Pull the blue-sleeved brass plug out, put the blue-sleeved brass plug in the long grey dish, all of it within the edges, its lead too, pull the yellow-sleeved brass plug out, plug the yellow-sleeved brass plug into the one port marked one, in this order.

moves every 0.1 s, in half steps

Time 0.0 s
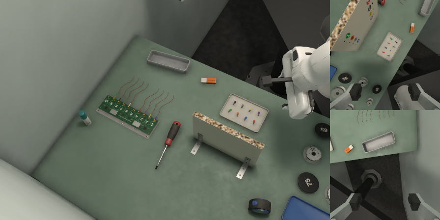C563 R486742494496598479423510563080e568668591 L571737380470595513500487599080e700678411

L500500500500500500497
L493502505500496500500
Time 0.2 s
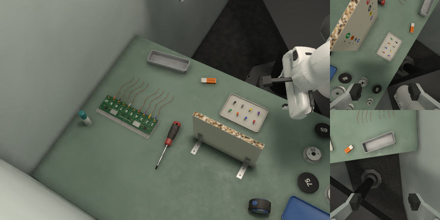C563 R486742494496598479423510563080e568668591 L571737380470595512500487599080e700678411

L481506513498492500488
L461512526496484497500
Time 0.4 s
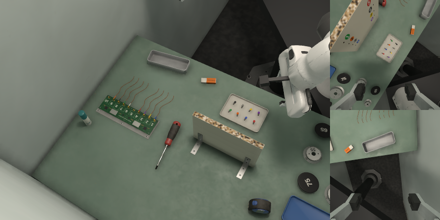C563 R486742494496598479423510563080e568668591 L568738382470595510496488599068e698677412

L443518537494474497490
L424522547492468497500
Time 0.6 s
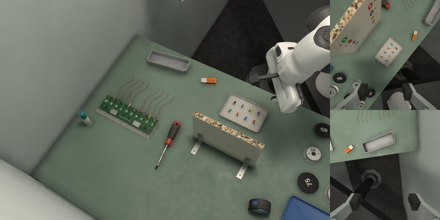C563 R486742494496598479423510563080e568668591 L561740386471595505484490598058e692672413

L411526553490466498490
L405530556490464500500
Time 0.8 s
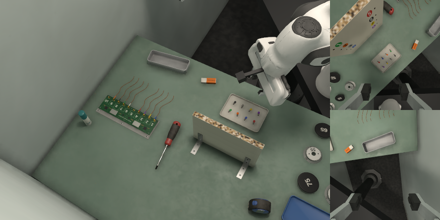C563 R486742494496598479423510563080e568668591 L551743392472596497471494595048e681665415

L403534554491464503489
L401534552491466505500
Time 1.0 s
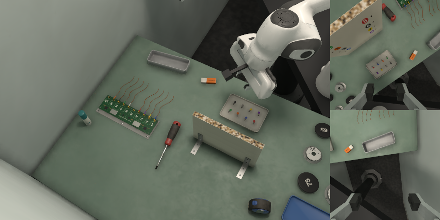C563 R486742494496598479423510563080e568668591 L540747398472596490458497590037e668660418

L400536549491468505490
L401538543491468505500
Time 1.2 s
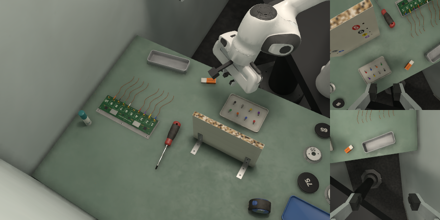C563 R486742494496598479423510563080e568668591 L529750403473595484446499584027e654657422

L400540537493470505489
L397542532493472507500
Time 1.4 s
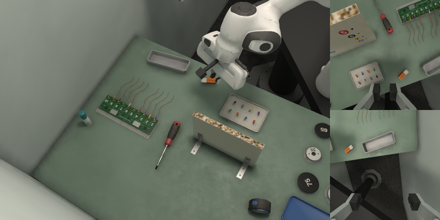C563 R486742494496598479423510563080e568668591 L518755407474594478437501578016e640657426

L396544526493474507495
L395548518493476507500
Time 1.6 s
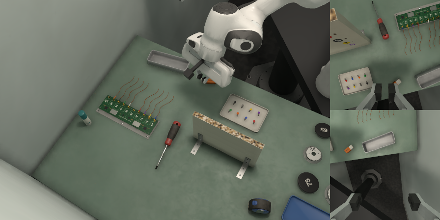C563 R486742494496598479423510563080e568668591 L507760409475593473429501571011e627660430

L395548508493478507500
L395550498492480509500
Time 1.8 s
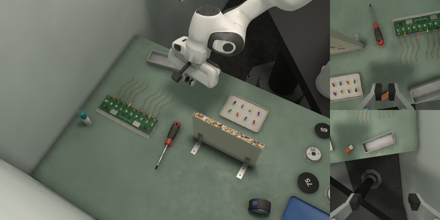C563 R486742494496598479423510563080e568668591 L495766410476592469423502564011e614664433

L397552488492482509500
L401554474495484507500
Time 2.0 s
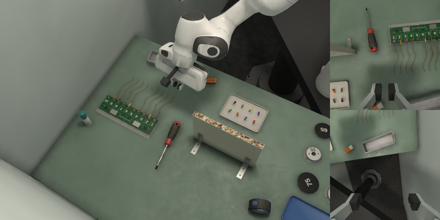C563 R486742494496598479423510563080e568668591 L484772409476591465419501559011e603671436

L403552460495486505500
L413548452495490505500
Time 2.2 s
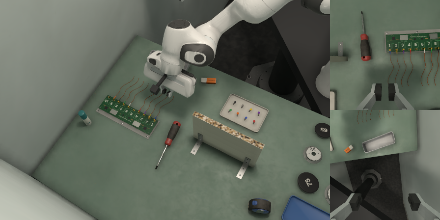C563 R486742494496598479423510563080e568668591 L474778404477590462416502554011e593679436

L425544452497494506500
L445530458497496506500
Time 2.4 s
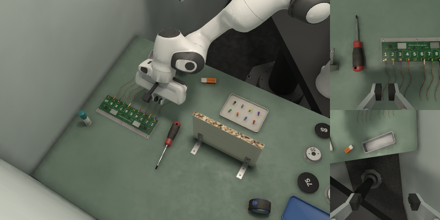C563 R486742494495598479423510563080e568668591 L467782400477589461415501552011e585687435

L463518469497498504500
L480506484
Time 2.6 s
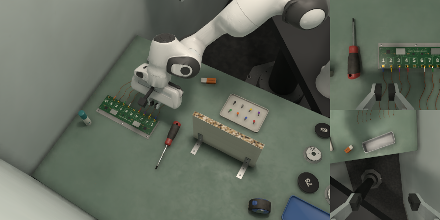C563 R486742494496598479423510563080e568668591 L464784397477589461414501552011e582692434

L492500490
L499498496500500502500
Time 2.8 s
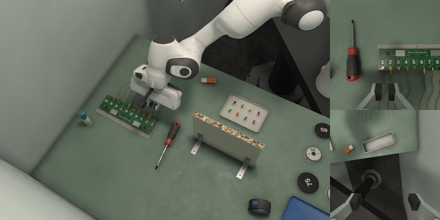C563 R486742494496598479423510563080e568668591 L463784397477589460414500552011e581693433

L500498498
hold
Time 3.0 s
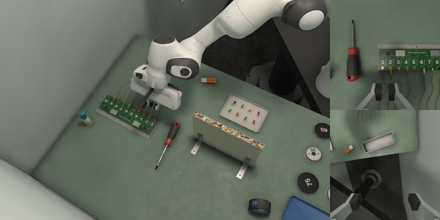C563 R486742494496598479423510563080e568668591 L463784397476589460414500552011e581692433

hold
hold
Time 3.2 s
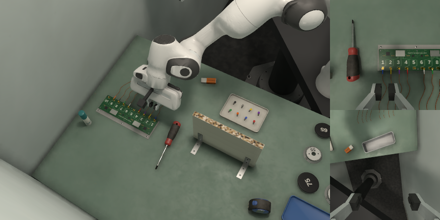C563 R486742494496598479423510563080e568668591 L463784396476589460414500552011e581692433

hold
hold
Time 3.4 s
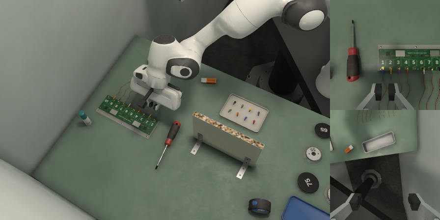C563 R486742494496598479423510563080e568668591 L463784396476589460414500552011e581692433

L499510496
L497522491
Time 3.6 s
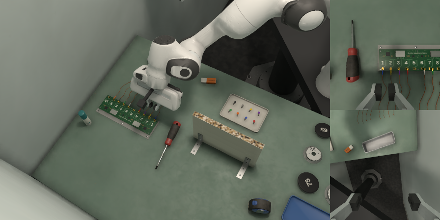C563 R486742494496598479423510563080e568668591 L463785396476589460414500552011e581693433

L498540487e485522503
L499550486
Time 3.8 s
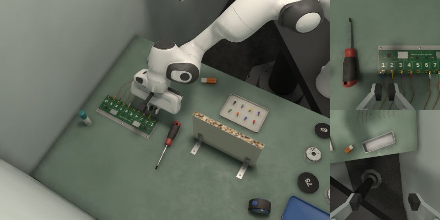C563 R486742494496598479423510563080e568668591 L463790394476589460414500552011e580695433

L499552486
L497546481
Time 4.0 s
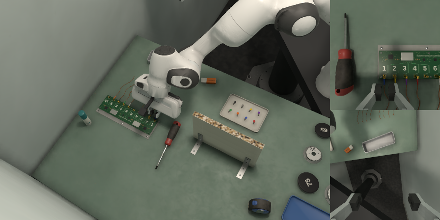C563 R486742494496598479423510563080e568668591 L463796392477589460414500551011e578698433

L498536489
L500526498
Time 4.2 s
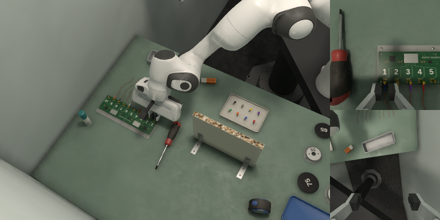C563 R486742494496598479423510563080e568668591 L462800392476589460414500552011e576701432

L500516498
L500512498
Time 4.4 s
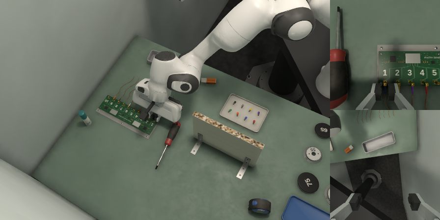C563 R486742494496598479423510563080e568668591 L462801392476589460414500552011e576702432

L500510500
hold
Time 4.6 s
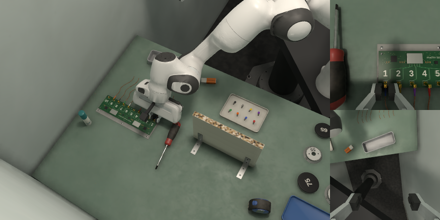C563 R486742494496598479423510563080e568668591 L462802392476589460414500552011e575703432

hold
hold
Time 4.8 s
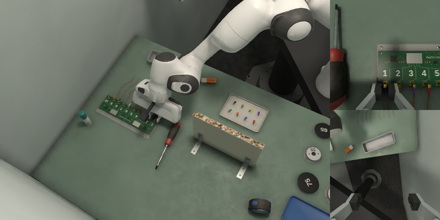C563 R486742494496598479423510563080e568668591 L462802392476589460414500552011e575703432

L500500500500500500489
hold
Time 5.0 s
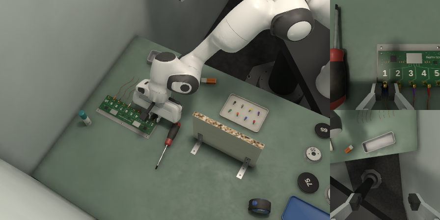C563 R486742494496598479423510563080e568668591 L462802392476589460414500552011e575703432

hold
hold
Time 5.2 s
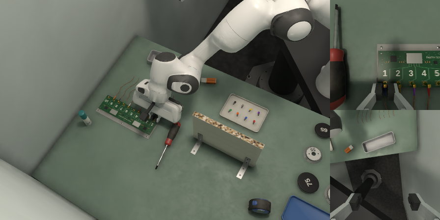C563 R486742494496598479423510563080e568668591 L462802392476589460414500552004e575703432

hold
hold
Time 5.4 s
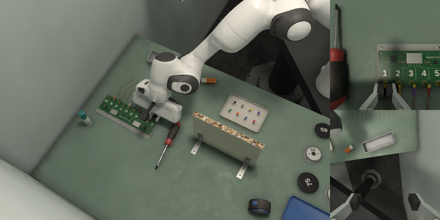C563 R486742494496598479423510563080e568668591 L462802392476589460414500552003e575703432

hold
L500496500
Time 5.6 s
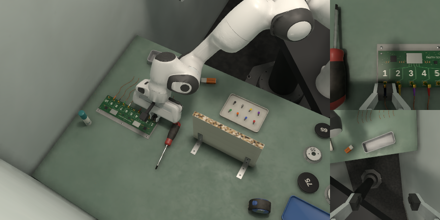C563 R486742494496598479423510563080e568668591 L462802392476589460414500552003e575703432

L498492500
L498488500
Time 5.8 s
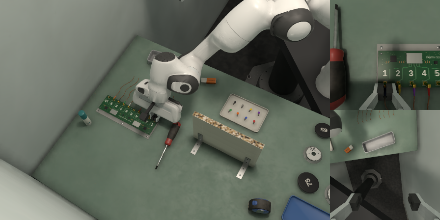C563 R486742494496598479423510563080e568668591 L462802392477589461414500552003e575703432

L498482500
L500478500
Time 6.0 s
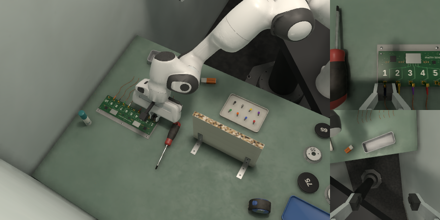C563 R486742494496598479423510563080e568668591 L462800392476589460414500552004e576702432

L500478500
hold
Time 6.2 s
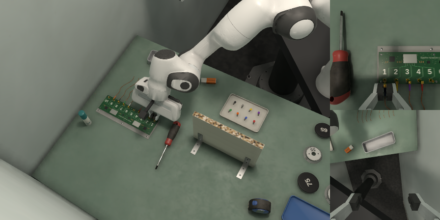C563 R486742494496598479423510563080e568668591 L462798392476589460414500552004e576701432

hold
hold
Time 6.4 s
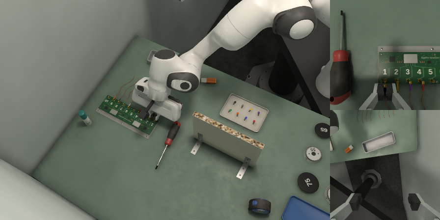C563 R486742494496598479423510563080e568668591 L462798392476589460414500552004e576701432

hold
hold
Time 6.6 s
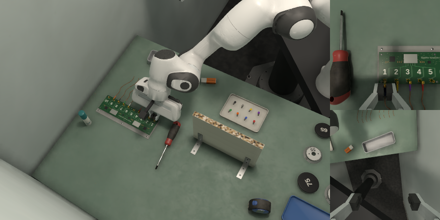C563 R486742494496598479423510563080e568668591 L462798392476589460414500552003e576701432

hold
hold
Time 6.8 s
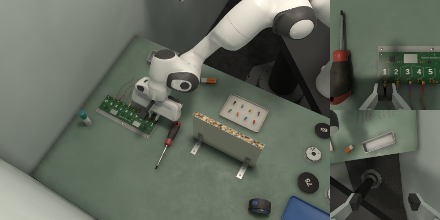C563 R486742494496598479423510563080e568668591 L462798392476589460414500552003e576701432

L502502500
hold
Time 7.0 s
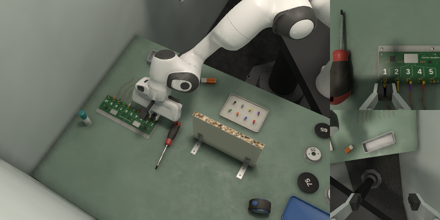C563 R486742494496598479423510563080e568668591 L463798392476589460414500552003e576701432

hold
hold
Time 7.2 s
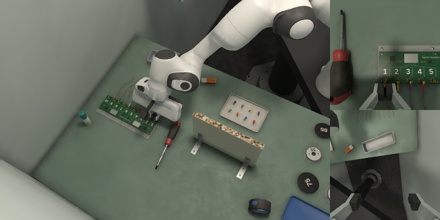C563 R486742494496598479423510563080e568668591 L463798392476589460414500552003e576701432

L501486504500506500500
L502470511500512500500
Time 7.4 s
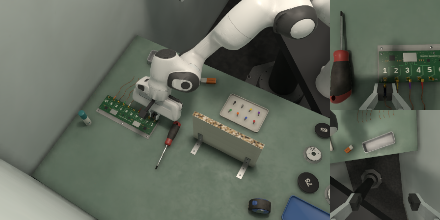C563 R486742494496598479423510563080e568668591 L463796392475589461416500554003e577700432

L503448517500520500500
L502436523500528500500
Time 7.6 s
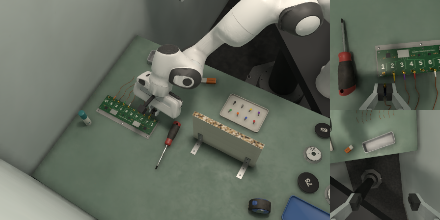C563 R486742494496598479423510563080e568668591 L463790395471588463421500562003e579696431

L505428527500532498500
L506432536502534498500
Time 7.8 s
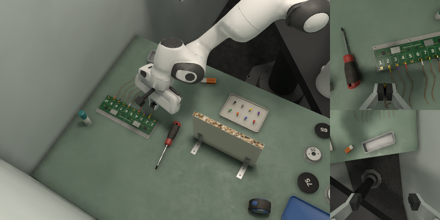C563 R486742494496598479423510563080e568668591 L464782398467589467430501571003e583690430

L507440540502534498500
L510448545502534498500
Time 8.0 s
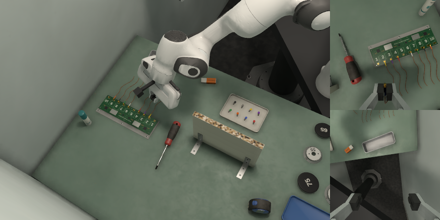C563 R486742494496598479423510563080e568668591 L464776402463589472440501580003e587685429

L511456553502534498500
L512464557500534498500
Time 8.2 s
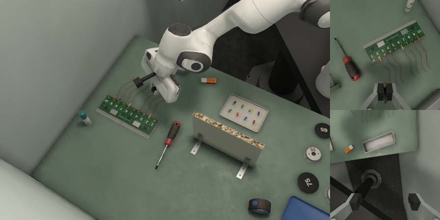C563 R486742494496598479423510563080e568668591 L466771409460589477451501587003e590681428

L513474563500534498500
L514482570502534498500
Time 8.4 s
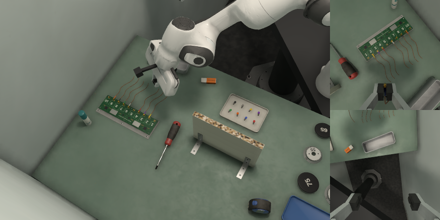C563 R486742494496598479423510563080e568668591 L467769416458589482463501593003e593679428

L515490576502534498500
L519498578500534498500
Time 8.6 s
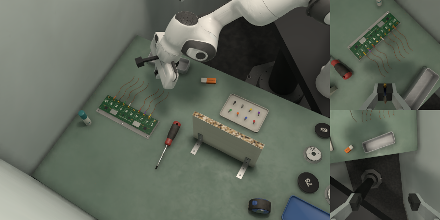C563 R486742494496598479423510563080e568668591 L469768424457589488476501597003e595677428

L520500583500534498500
L518502582502534498500e511492508
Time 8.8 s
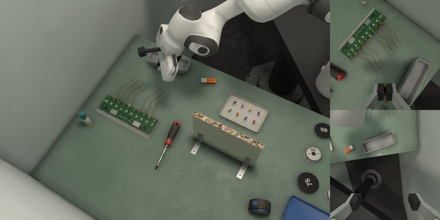C563 R486742494496598479423510563080e568668591 L471768433456590494489501599003e597676428

L517502584502534500500
L519504585500534500500
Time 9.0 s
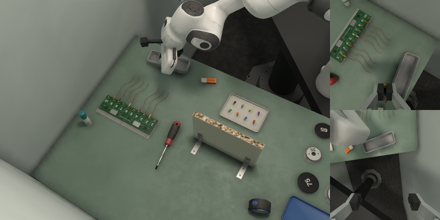C563 R486742494496598479423510563080e568668591 L473768443455589500502501600003e598675429

L518502580500534498500
L518502572502532498500
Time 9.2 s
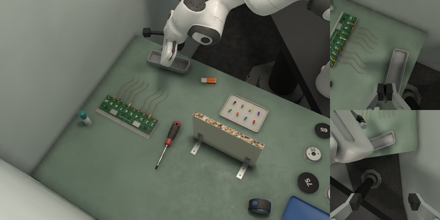C563 R486742494496598479423510563080e568668591 L475768451456590506515501599003e598674429

L513502555502524498500
L508502536500514498500
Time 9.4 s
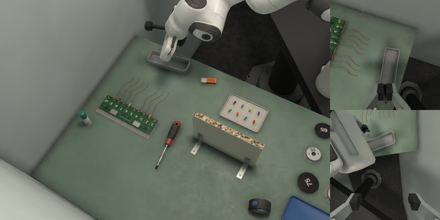C563 R486742494496598479423510563080e568668591 L476769457457590510523501597003e598674429

L503502517500506498500
L501500504
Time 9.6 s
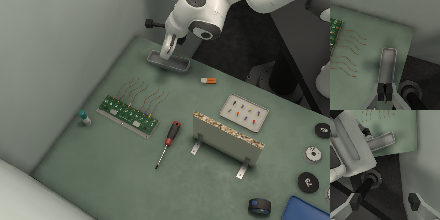C563 R486742494496598479423510563080e568668591 L476769458458590510525500597003e598674429

hold
hold
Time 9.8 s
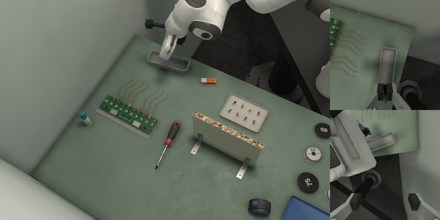C563 R486742494496598479423510563080e568668591 L476769458458590510525500597003e598674429

hold
hold
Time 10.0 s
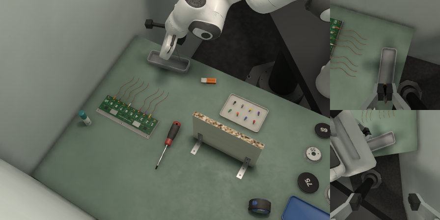C563 R486742494496598479423510563080e568668591 L476769458458590510524500597003e598674429

hold
hold
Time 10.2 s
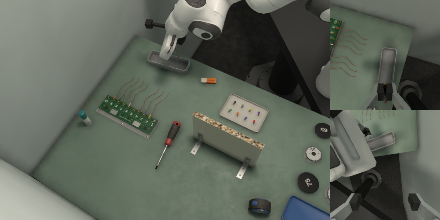C563 R486742494496598479423510563080e568668591 L476769458458590510524500597003e598674429

hold
hold
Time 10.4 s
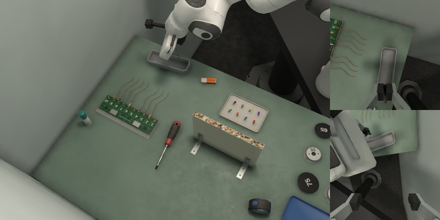C563 R486742494496598479423510563080e568668591 L476769458458590510524500597003e598674429

hold
hold
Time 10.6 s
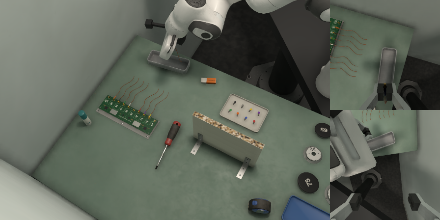C563 R486742494496598479423510563080e568668591 L476769458458590510524500597003e598674429

hold
L500502500
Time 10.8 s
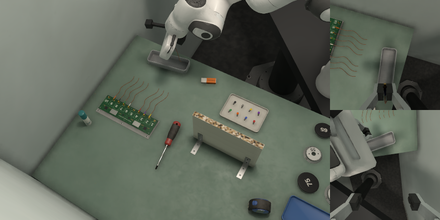C563 R486742494496598479423510563080e568668591 L476769458458590510524500597003e598674429

L500514502
L500530502500502500500
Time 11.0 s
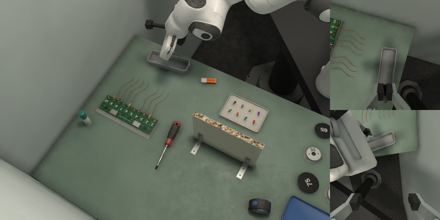C563 R486742494496598479423510563080e568668591 L476771458458590510525500597003e598675429

L498546502
L493552503
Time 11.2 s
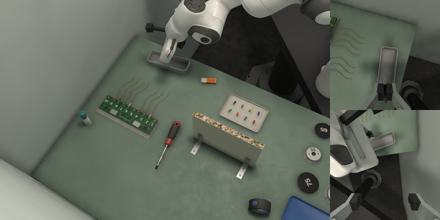C563 R486742494496598479423510563080e568668591 L476776458458590511525500597003e595677429

L486556508500502502500
L480554511
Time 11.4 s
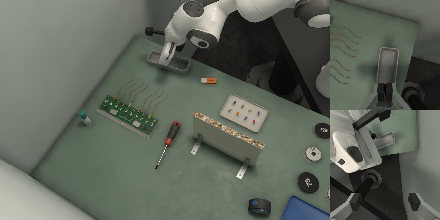C563 R486742494496598479423510563080e568668591 L474782459458590511526501597003e592680429

L474550512
L469546517
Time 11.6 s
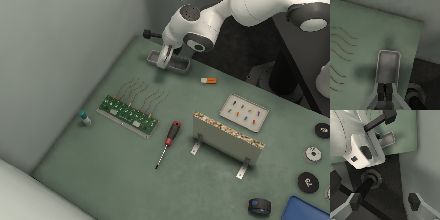C563 R486742494496598479423510563080e568668591 L471788461458590511526501597003e587684430

L467542516
L469540515e471540517
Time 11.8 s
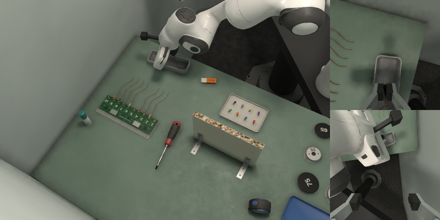C563 R486742494496598479423510563080e568668591 L467792462458590511526501596003e584689431

L476538512e475536516
L481536513e478532512
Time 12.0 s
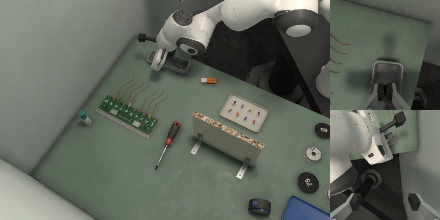C563 R486742494496598479423510563080e568668591 L465796464458590511526501597003e581693433

L486530508e484526509
L493526505
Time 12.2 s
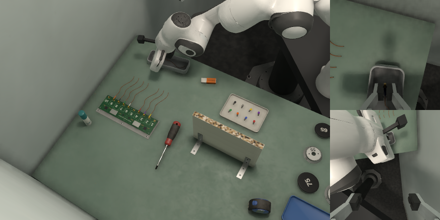C563 R486742494496598479423510563080e568668591 L463800465458590511526501597003e579697434

L496522501
L498520502
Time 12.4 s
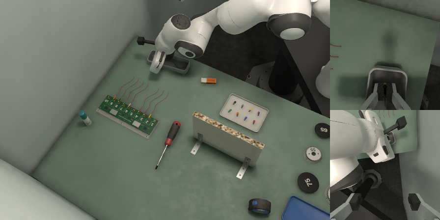C563 R486742494496598479423510563080e568668591 L463802465458590511526501597003e578698434

L500512502
hold
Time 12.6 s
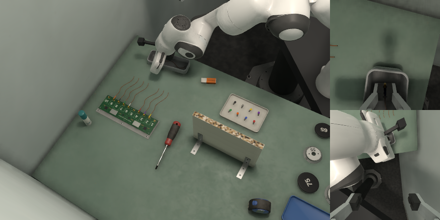C563 R486742494496598479423510563080e568668591 L463803465458590511526501597003e577699434

hold
hold
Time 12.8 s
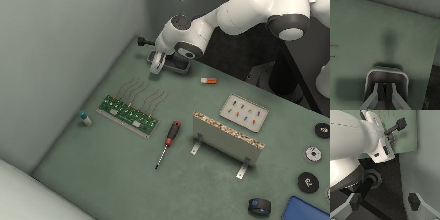C563 R486742494496598479423510563080e568668591 L463803465458590511526501597003e577699434

L500500500500500498510
L500500500500500500505
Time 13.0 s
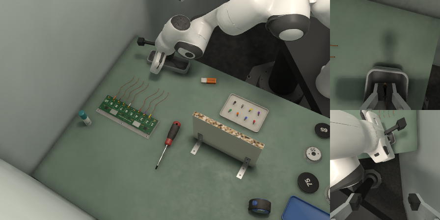C563 R486742494496598479423510563080e568668591 L463803465458590511526500597003e577699434

hold
hold
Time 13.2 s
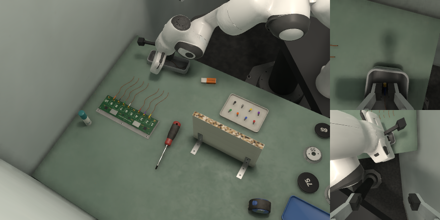C563 R486742494496598479423510563080e568668591 L463803465458590511526501597007e577699434

hold
hold
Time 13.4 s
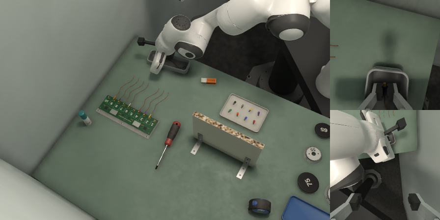C563 R486742494496598479423510563080e568668591 L463803465458590511526501597007e577699434

hold
hold
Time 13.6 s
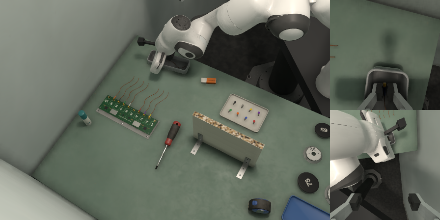C563 R486742494496598479423510563080e568668591 L463803465458590511526501597007e577699434

L500484500
L500468500500498498500
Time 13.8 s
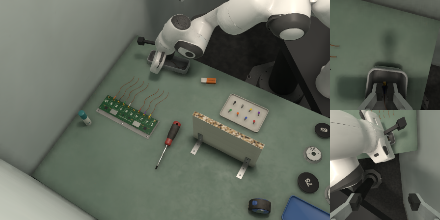C563 R486742494496598479423510563080e568668591 L463801465458590511526501597007e577699434

L499448494503492496500
L500442486503486494503
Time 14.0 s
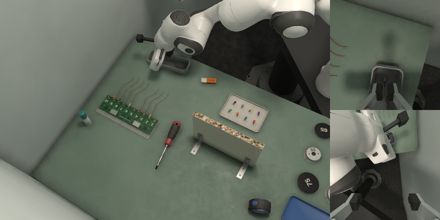C563 R486742494496598479423510563080e568668591 L463795464458590510522499598007e579696434

L497434473503476492500
L496438465504470489500
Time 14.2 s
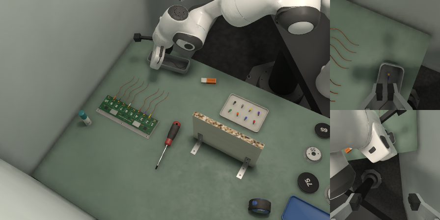C563 R486742494496598479423510563080e568668591 L463788461460591508512497599007e582692433

L496454455504468487500
L496472444504466487500
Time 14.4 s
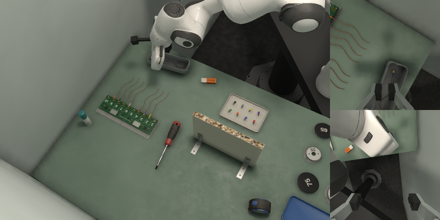C563 R486742494496598479423510563080e568668591 L462783455464593505499495600010e584689433

L495486436504468487500
L494490432504468489500e501500496
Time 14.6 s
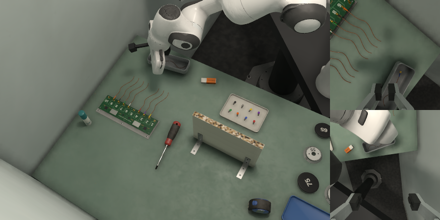C563 R486742494496598479423510563080e568668591 L462782448468595502486493599010e584688432

L495496426504466489500
L495500428504468489500
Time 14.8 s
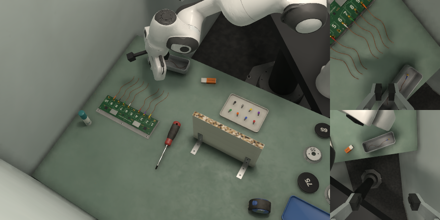C563 R486742494496598479423510563080e568668591 L461782440472596500473492596010e584689431

L494502422504468489500
L494502422504466487500
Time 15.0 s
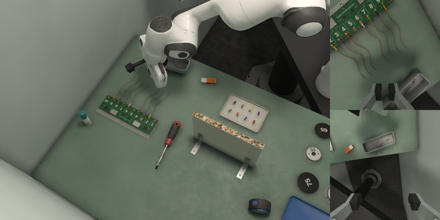C563 R486742494496598479423510563080e568668591 L461782431477597499461492592010e583690429

L493500426504466487500
L493500424502468488500
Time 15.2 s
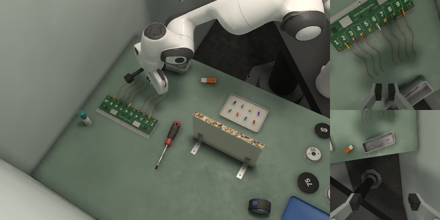C563 R486742494496598479423510563080e568668591 L460782423482598498449493586010e582692427

L495506424504468489500
L495510428504468489500
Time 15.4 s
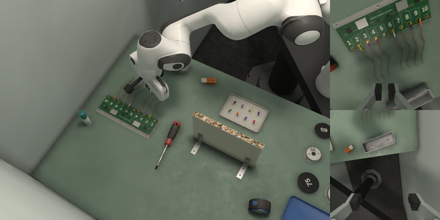C563 R486742494496598479423510563080e568668591 L460783415487599498438494578010e580695425

L494520430504466489500
L494528440504466489500
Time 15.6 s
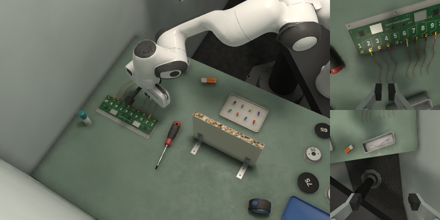C563 R486742494496598479423510563080e568668591 L459785408492600498428495570010e578699423

L496540442504468489500
L497544449504470489500
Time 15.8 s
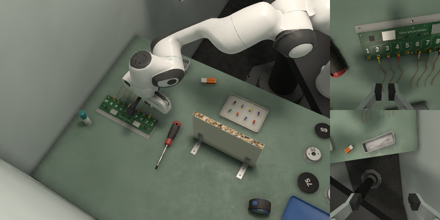C563 R486742494496598479423510563080e568668591 L459790401496600499420498560010e576704421

L496540463503476492500
L496528477501484496500
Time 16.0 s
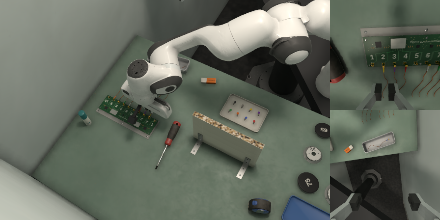C563 R486742494496598479423510563080e568668591 L458794398499600500415499553010e573710419

L498512487500492498500
L501504496
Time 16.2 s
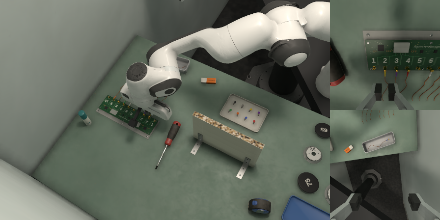C563 R486742494496598479423510563080e568668591 L458795397500600500414500551010e573712419

hold
hold
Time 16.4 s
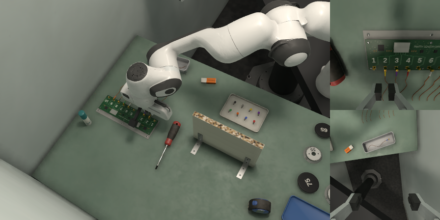C563 R486742494496598479423510563080e568668591 L458795397500600500414500551010e573712419

L498512498
L497522495
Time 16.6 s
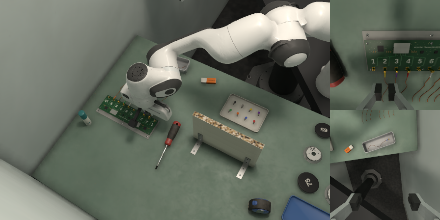C563 R486742494496598479423510563080e568668591 L458796397500600500414500551010e573713418

L497530493
L497524495
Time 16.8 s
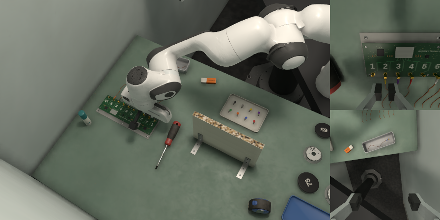C563 R486742494496598479423510563080e568668591 L458799396500600500414500551010e572715418

L498518500
L498516500
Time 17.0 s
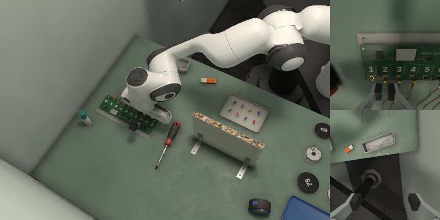C563 R486742494496598479423510563080e568668591 L458801396500600500414500551010e571717418

hold
L500504500
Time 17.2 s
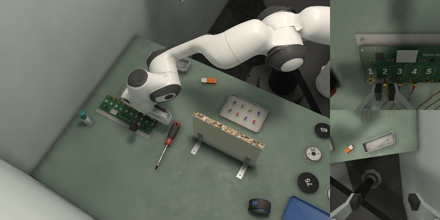C563 R486742494496598479423510563080e568668591 L458802396500600500414500551010e571718418

hold
hold
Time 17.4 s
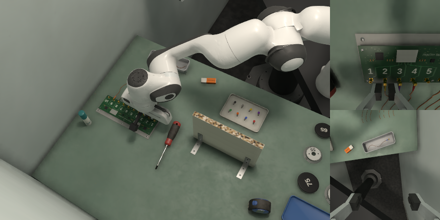C563 R486742494496598479423510563080e568668591 L458802396500600500414500551010e571718418

hold
L500500500500500500489
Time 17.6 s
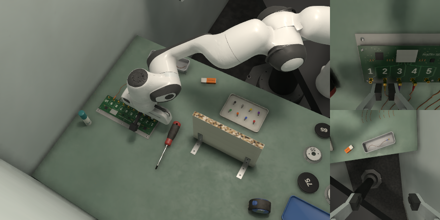C563 R486742494496598479423510563080e568668591 L458802396500600500414500551010e571718418

hold
hold
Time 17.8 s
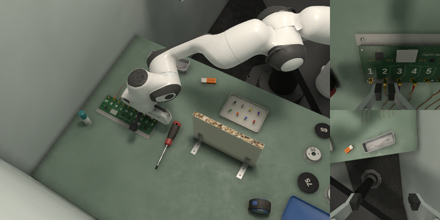C563 R486742494496598479423510563080e568668591 L458802396500600500414500551010e571718418

hold
hold
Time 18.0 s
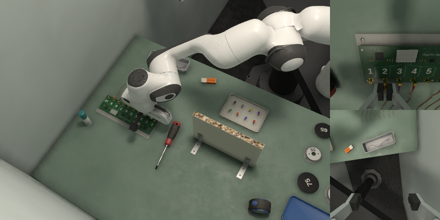C563 R486742494496598479423510563080e568668591 L458802396500600500414500551004e571718418

hold
L500498500
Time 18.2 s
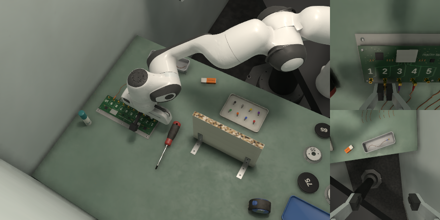C563 R486742494496598479423510563080e568668591 L458802396500600500414500551003e571718418

L498494500
L498490500
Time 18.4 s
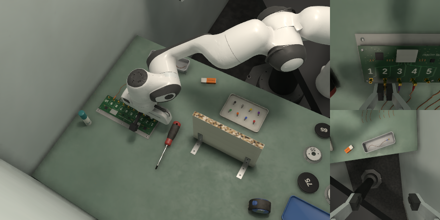C563 R486742494496598479423510563080e568668591 L458802396500600500414500551003e571718418

L498486500
L498480500
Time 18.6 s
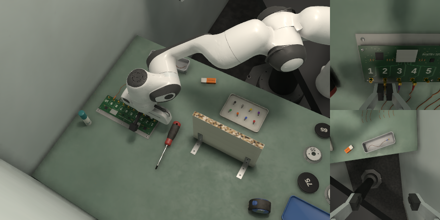C563 R486742494496598479423510563080e568668591 L458801396500600500414500551003e571718418

L500476500
L500482500
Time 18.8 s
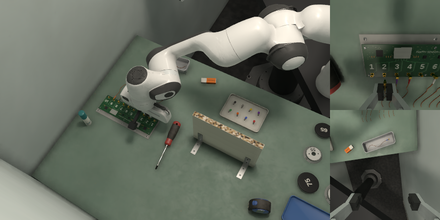C563 R486742494496598479423510563080e568668591 L457798396499600500414499551003e572716418

hold
L502504500
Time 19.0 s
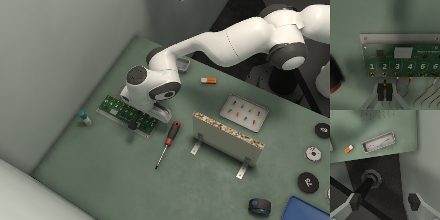C563 R486742494496598479423510563080e568668591 L458798396500600500414500551003e572716418

hold
hold
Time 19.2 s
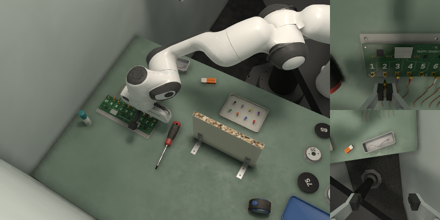C563 R486742494496598479423510563080e568668591 L458798396500600500414500551003e572716418

L509500494
L518500489
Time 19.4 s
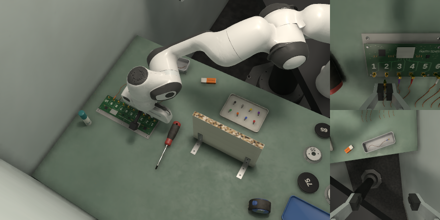C563 R486742494496598479423510563080e568668591 L459798395500600500414500551003e572715418

L523500484
L522502488
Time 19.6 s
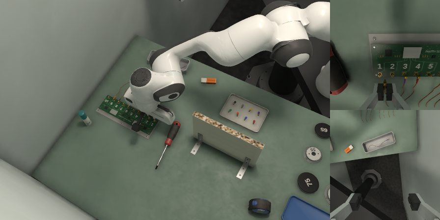C563 R486742494496598479423510563080e568668591 L461799394500600500414500551003e573711417

L516508491
L507510495
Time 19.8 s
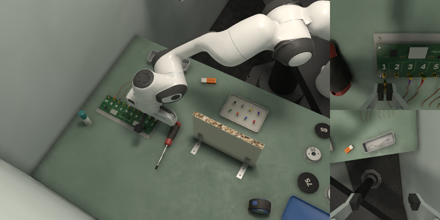C563 R486742494496598479423510563080e568668591 L463799393500600500414500551003e574709417

L502510498
hold
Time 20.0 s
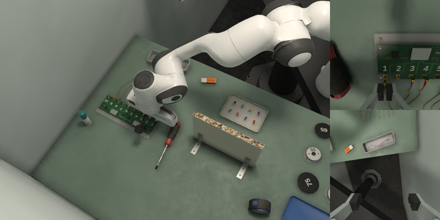C563 R486742494496598479423510563080e568668591 L463800393500600500414500551003e574710417

hold
L500504500
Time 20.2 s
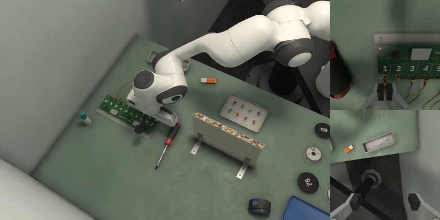C563 R486742494496598479423510563080e568668591 L463800393500600500414500551003e574710417

L500508500
L502510500
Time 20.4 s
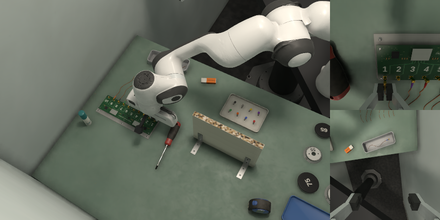C563 R486742494496598479423510563080e568668591 L463801393500600500414500551003e574710417

L502512500
L504516501
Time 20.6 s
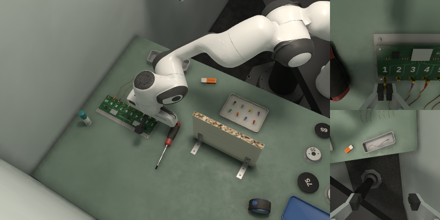C563 R486742494496598479423510563080e568668591 L463801393499600500414499551003e574710417

L504518501
L504518501
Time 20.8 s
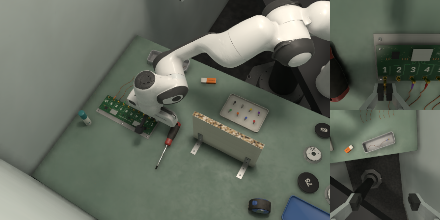C563 R486742494496598479423510563080e568668591 L463801393499600500414499551003e574710417

hold
hold
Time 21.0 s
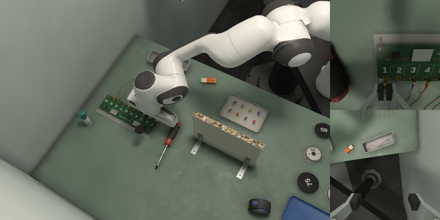C563 R486742494496598479423510563080e568668591 L463801393499600500414499551003e574710417

L504520501500488498500e494508509
L506522501500478498500
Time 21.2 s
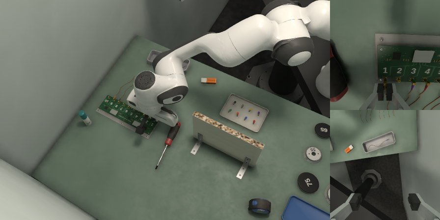C563 R486742494496598479423510563080e568668591 L463802393499600500411499546003e574710417

L506524501500496498500
L508524501501520496500
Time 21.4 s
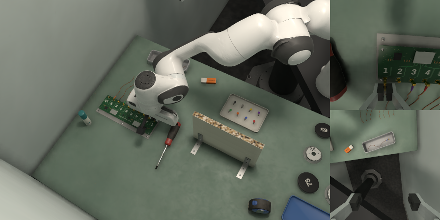C563 R486742494496598479423510563080e568668591 L463802393498600499412499548003e574710418

L508524499501530496500
L508520501501526496500
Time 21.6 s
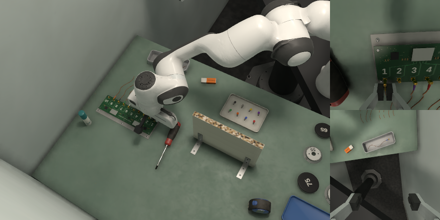C563 R486742494496598479423510563080e568668591 L463802393499600499418499557004e574710417

L506518501500504498500
L506518501500484498500
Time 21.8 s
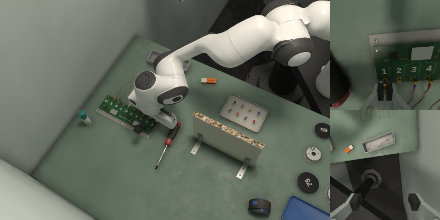C563 R486742494496598479423510563080e568668591 L463802393498600499417499556004e574710417

L506518501503484496500
hold
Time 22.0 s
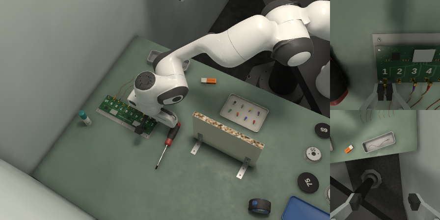C563 R486742494496598479423510563080e568668591 L463802393499600500415499552003e574710417

hold
L504512501
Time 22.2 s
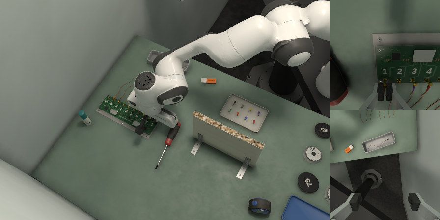C563 R486742494496598479423510563080e568668591 L463802393499600500415499552003e574710417

L502504500
L500500500
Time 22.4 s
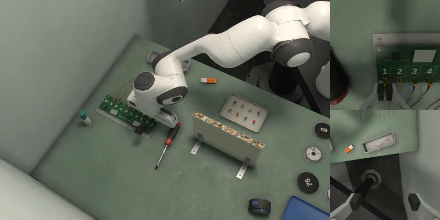C563 R486742494496598479423510563080e568668591 L463802393500600500415500552003e574711417

L498496500
hold
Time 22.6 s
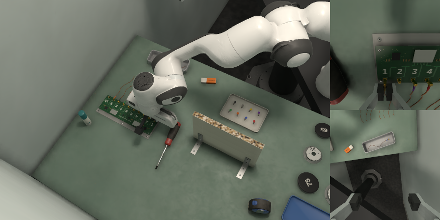C563 R486742494496598479423510563080e568668591 L463802393501600500415500552003e573711417

hold
L500498500
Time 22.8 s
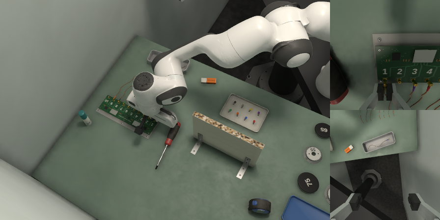C563 R486742494496598479423510563080e568668591 L463802393501600500415500552003e573711417

L500500500500500502510
L500502500500500502507
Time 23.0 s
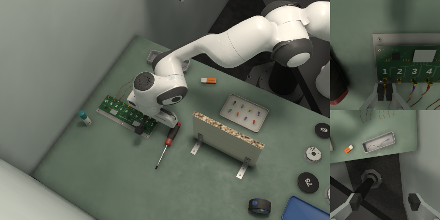C563 R486742494496598479423510563080e568668591 L463802393500600500415500552003e574711417

hold
hold
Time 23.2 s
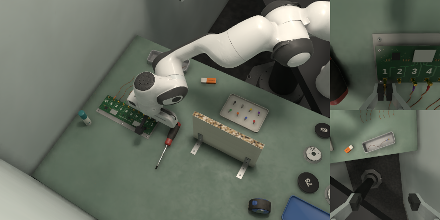C563 R486742494496598479423510563080e568668591 L463802393499600500415499552013e574711417

hold
hold
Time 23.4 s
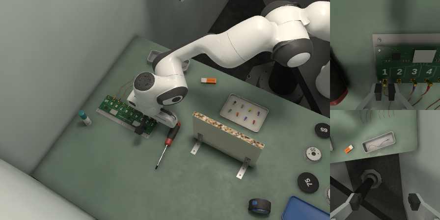C563 R486742494496598479423510563080e568668591 L463802393499600500415499552010e574711417

L500498500
L500488500
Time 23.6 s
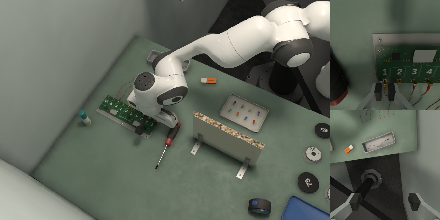C563 R486742494496598479423510563080e568668591 L463802393500600500415500552010e574711417

L502474502
L505458507
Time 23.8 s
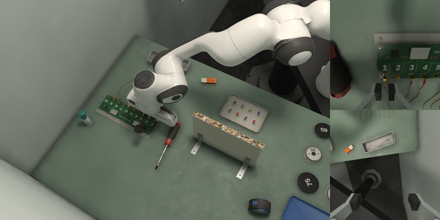C563 R486742494496598479423510563080e568668591 L463799393499600500415499552010e574709417

L508448512500500498525
L512432522
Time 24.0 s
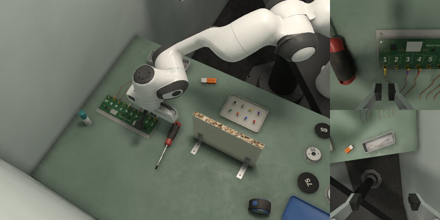C563 R486742494496598479423510563080e568668591 L464792395500600500415500552011e576705418

L519420532500500500540
L522416538498500500540
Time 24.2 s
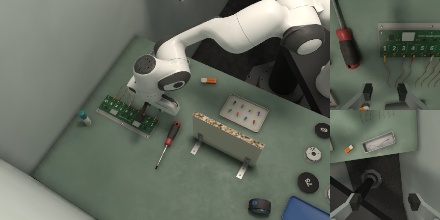C563 R486742494496598479423510563080e568668591 L466783398499600500415499552053e579699419

L522424534498500500537
L516446525500500498500
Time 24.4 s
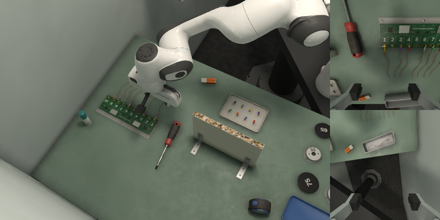C563 R486742494496598479423510563080e568668591 L469775402499600499414500552079e582692421

L510466512
L505488507
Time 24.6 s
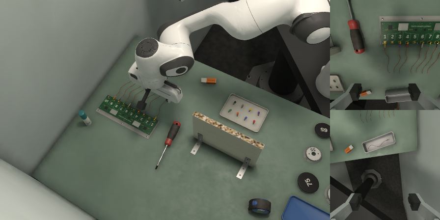C563 R486742494496598479423510563080e568668591 L469773403500600500415500552079e584690422

hold
hold
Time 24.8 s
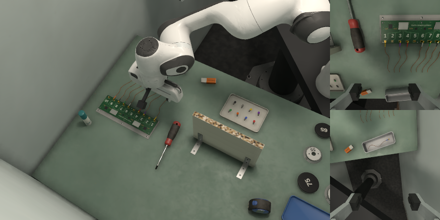C563 R486742494496598479423510563080e568668591 L470773404500600500415500552079e584690422

hold
L500500500
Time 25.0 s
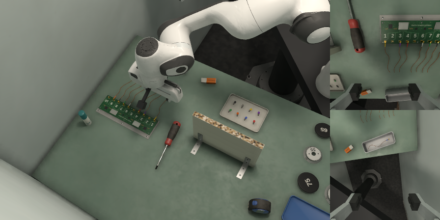C563 R486742494496598479423510563080e568668591 L470773403500600500415500552079e584690422

hold
hold
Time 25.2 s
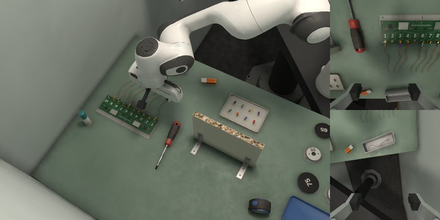C563 R486742494496598479423510563080e568668591 L470773404500600500415500552079e584690422

hold
hold
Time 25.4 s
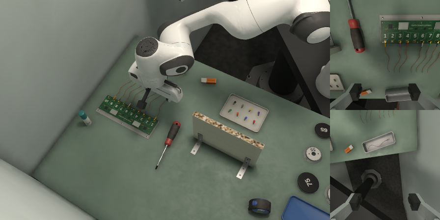C563 R486742494496598479423510563080e568668591 L470773404500600500415500552079e584690422

hold
hold
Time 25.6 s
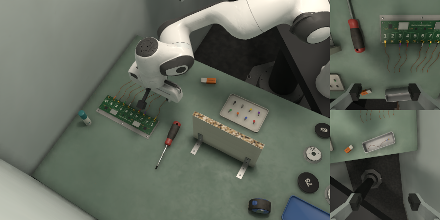C563 R486742494496598479423510563080e568668591 L470773404500600500415500552079e584690422

hold
hold
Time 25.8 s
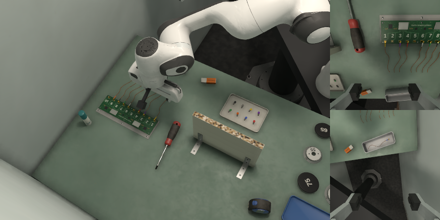C563 R486742494496598479423510563080e568668591 L470773404500600500415500552079e584690422

hold
hold
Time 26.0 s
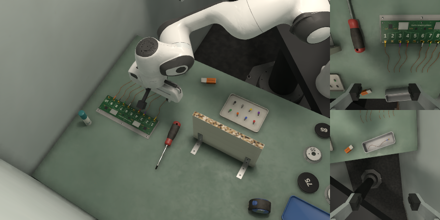C563 R486742494496598479423510563080e568668591 L470773404500600500415500552079e584690422

done
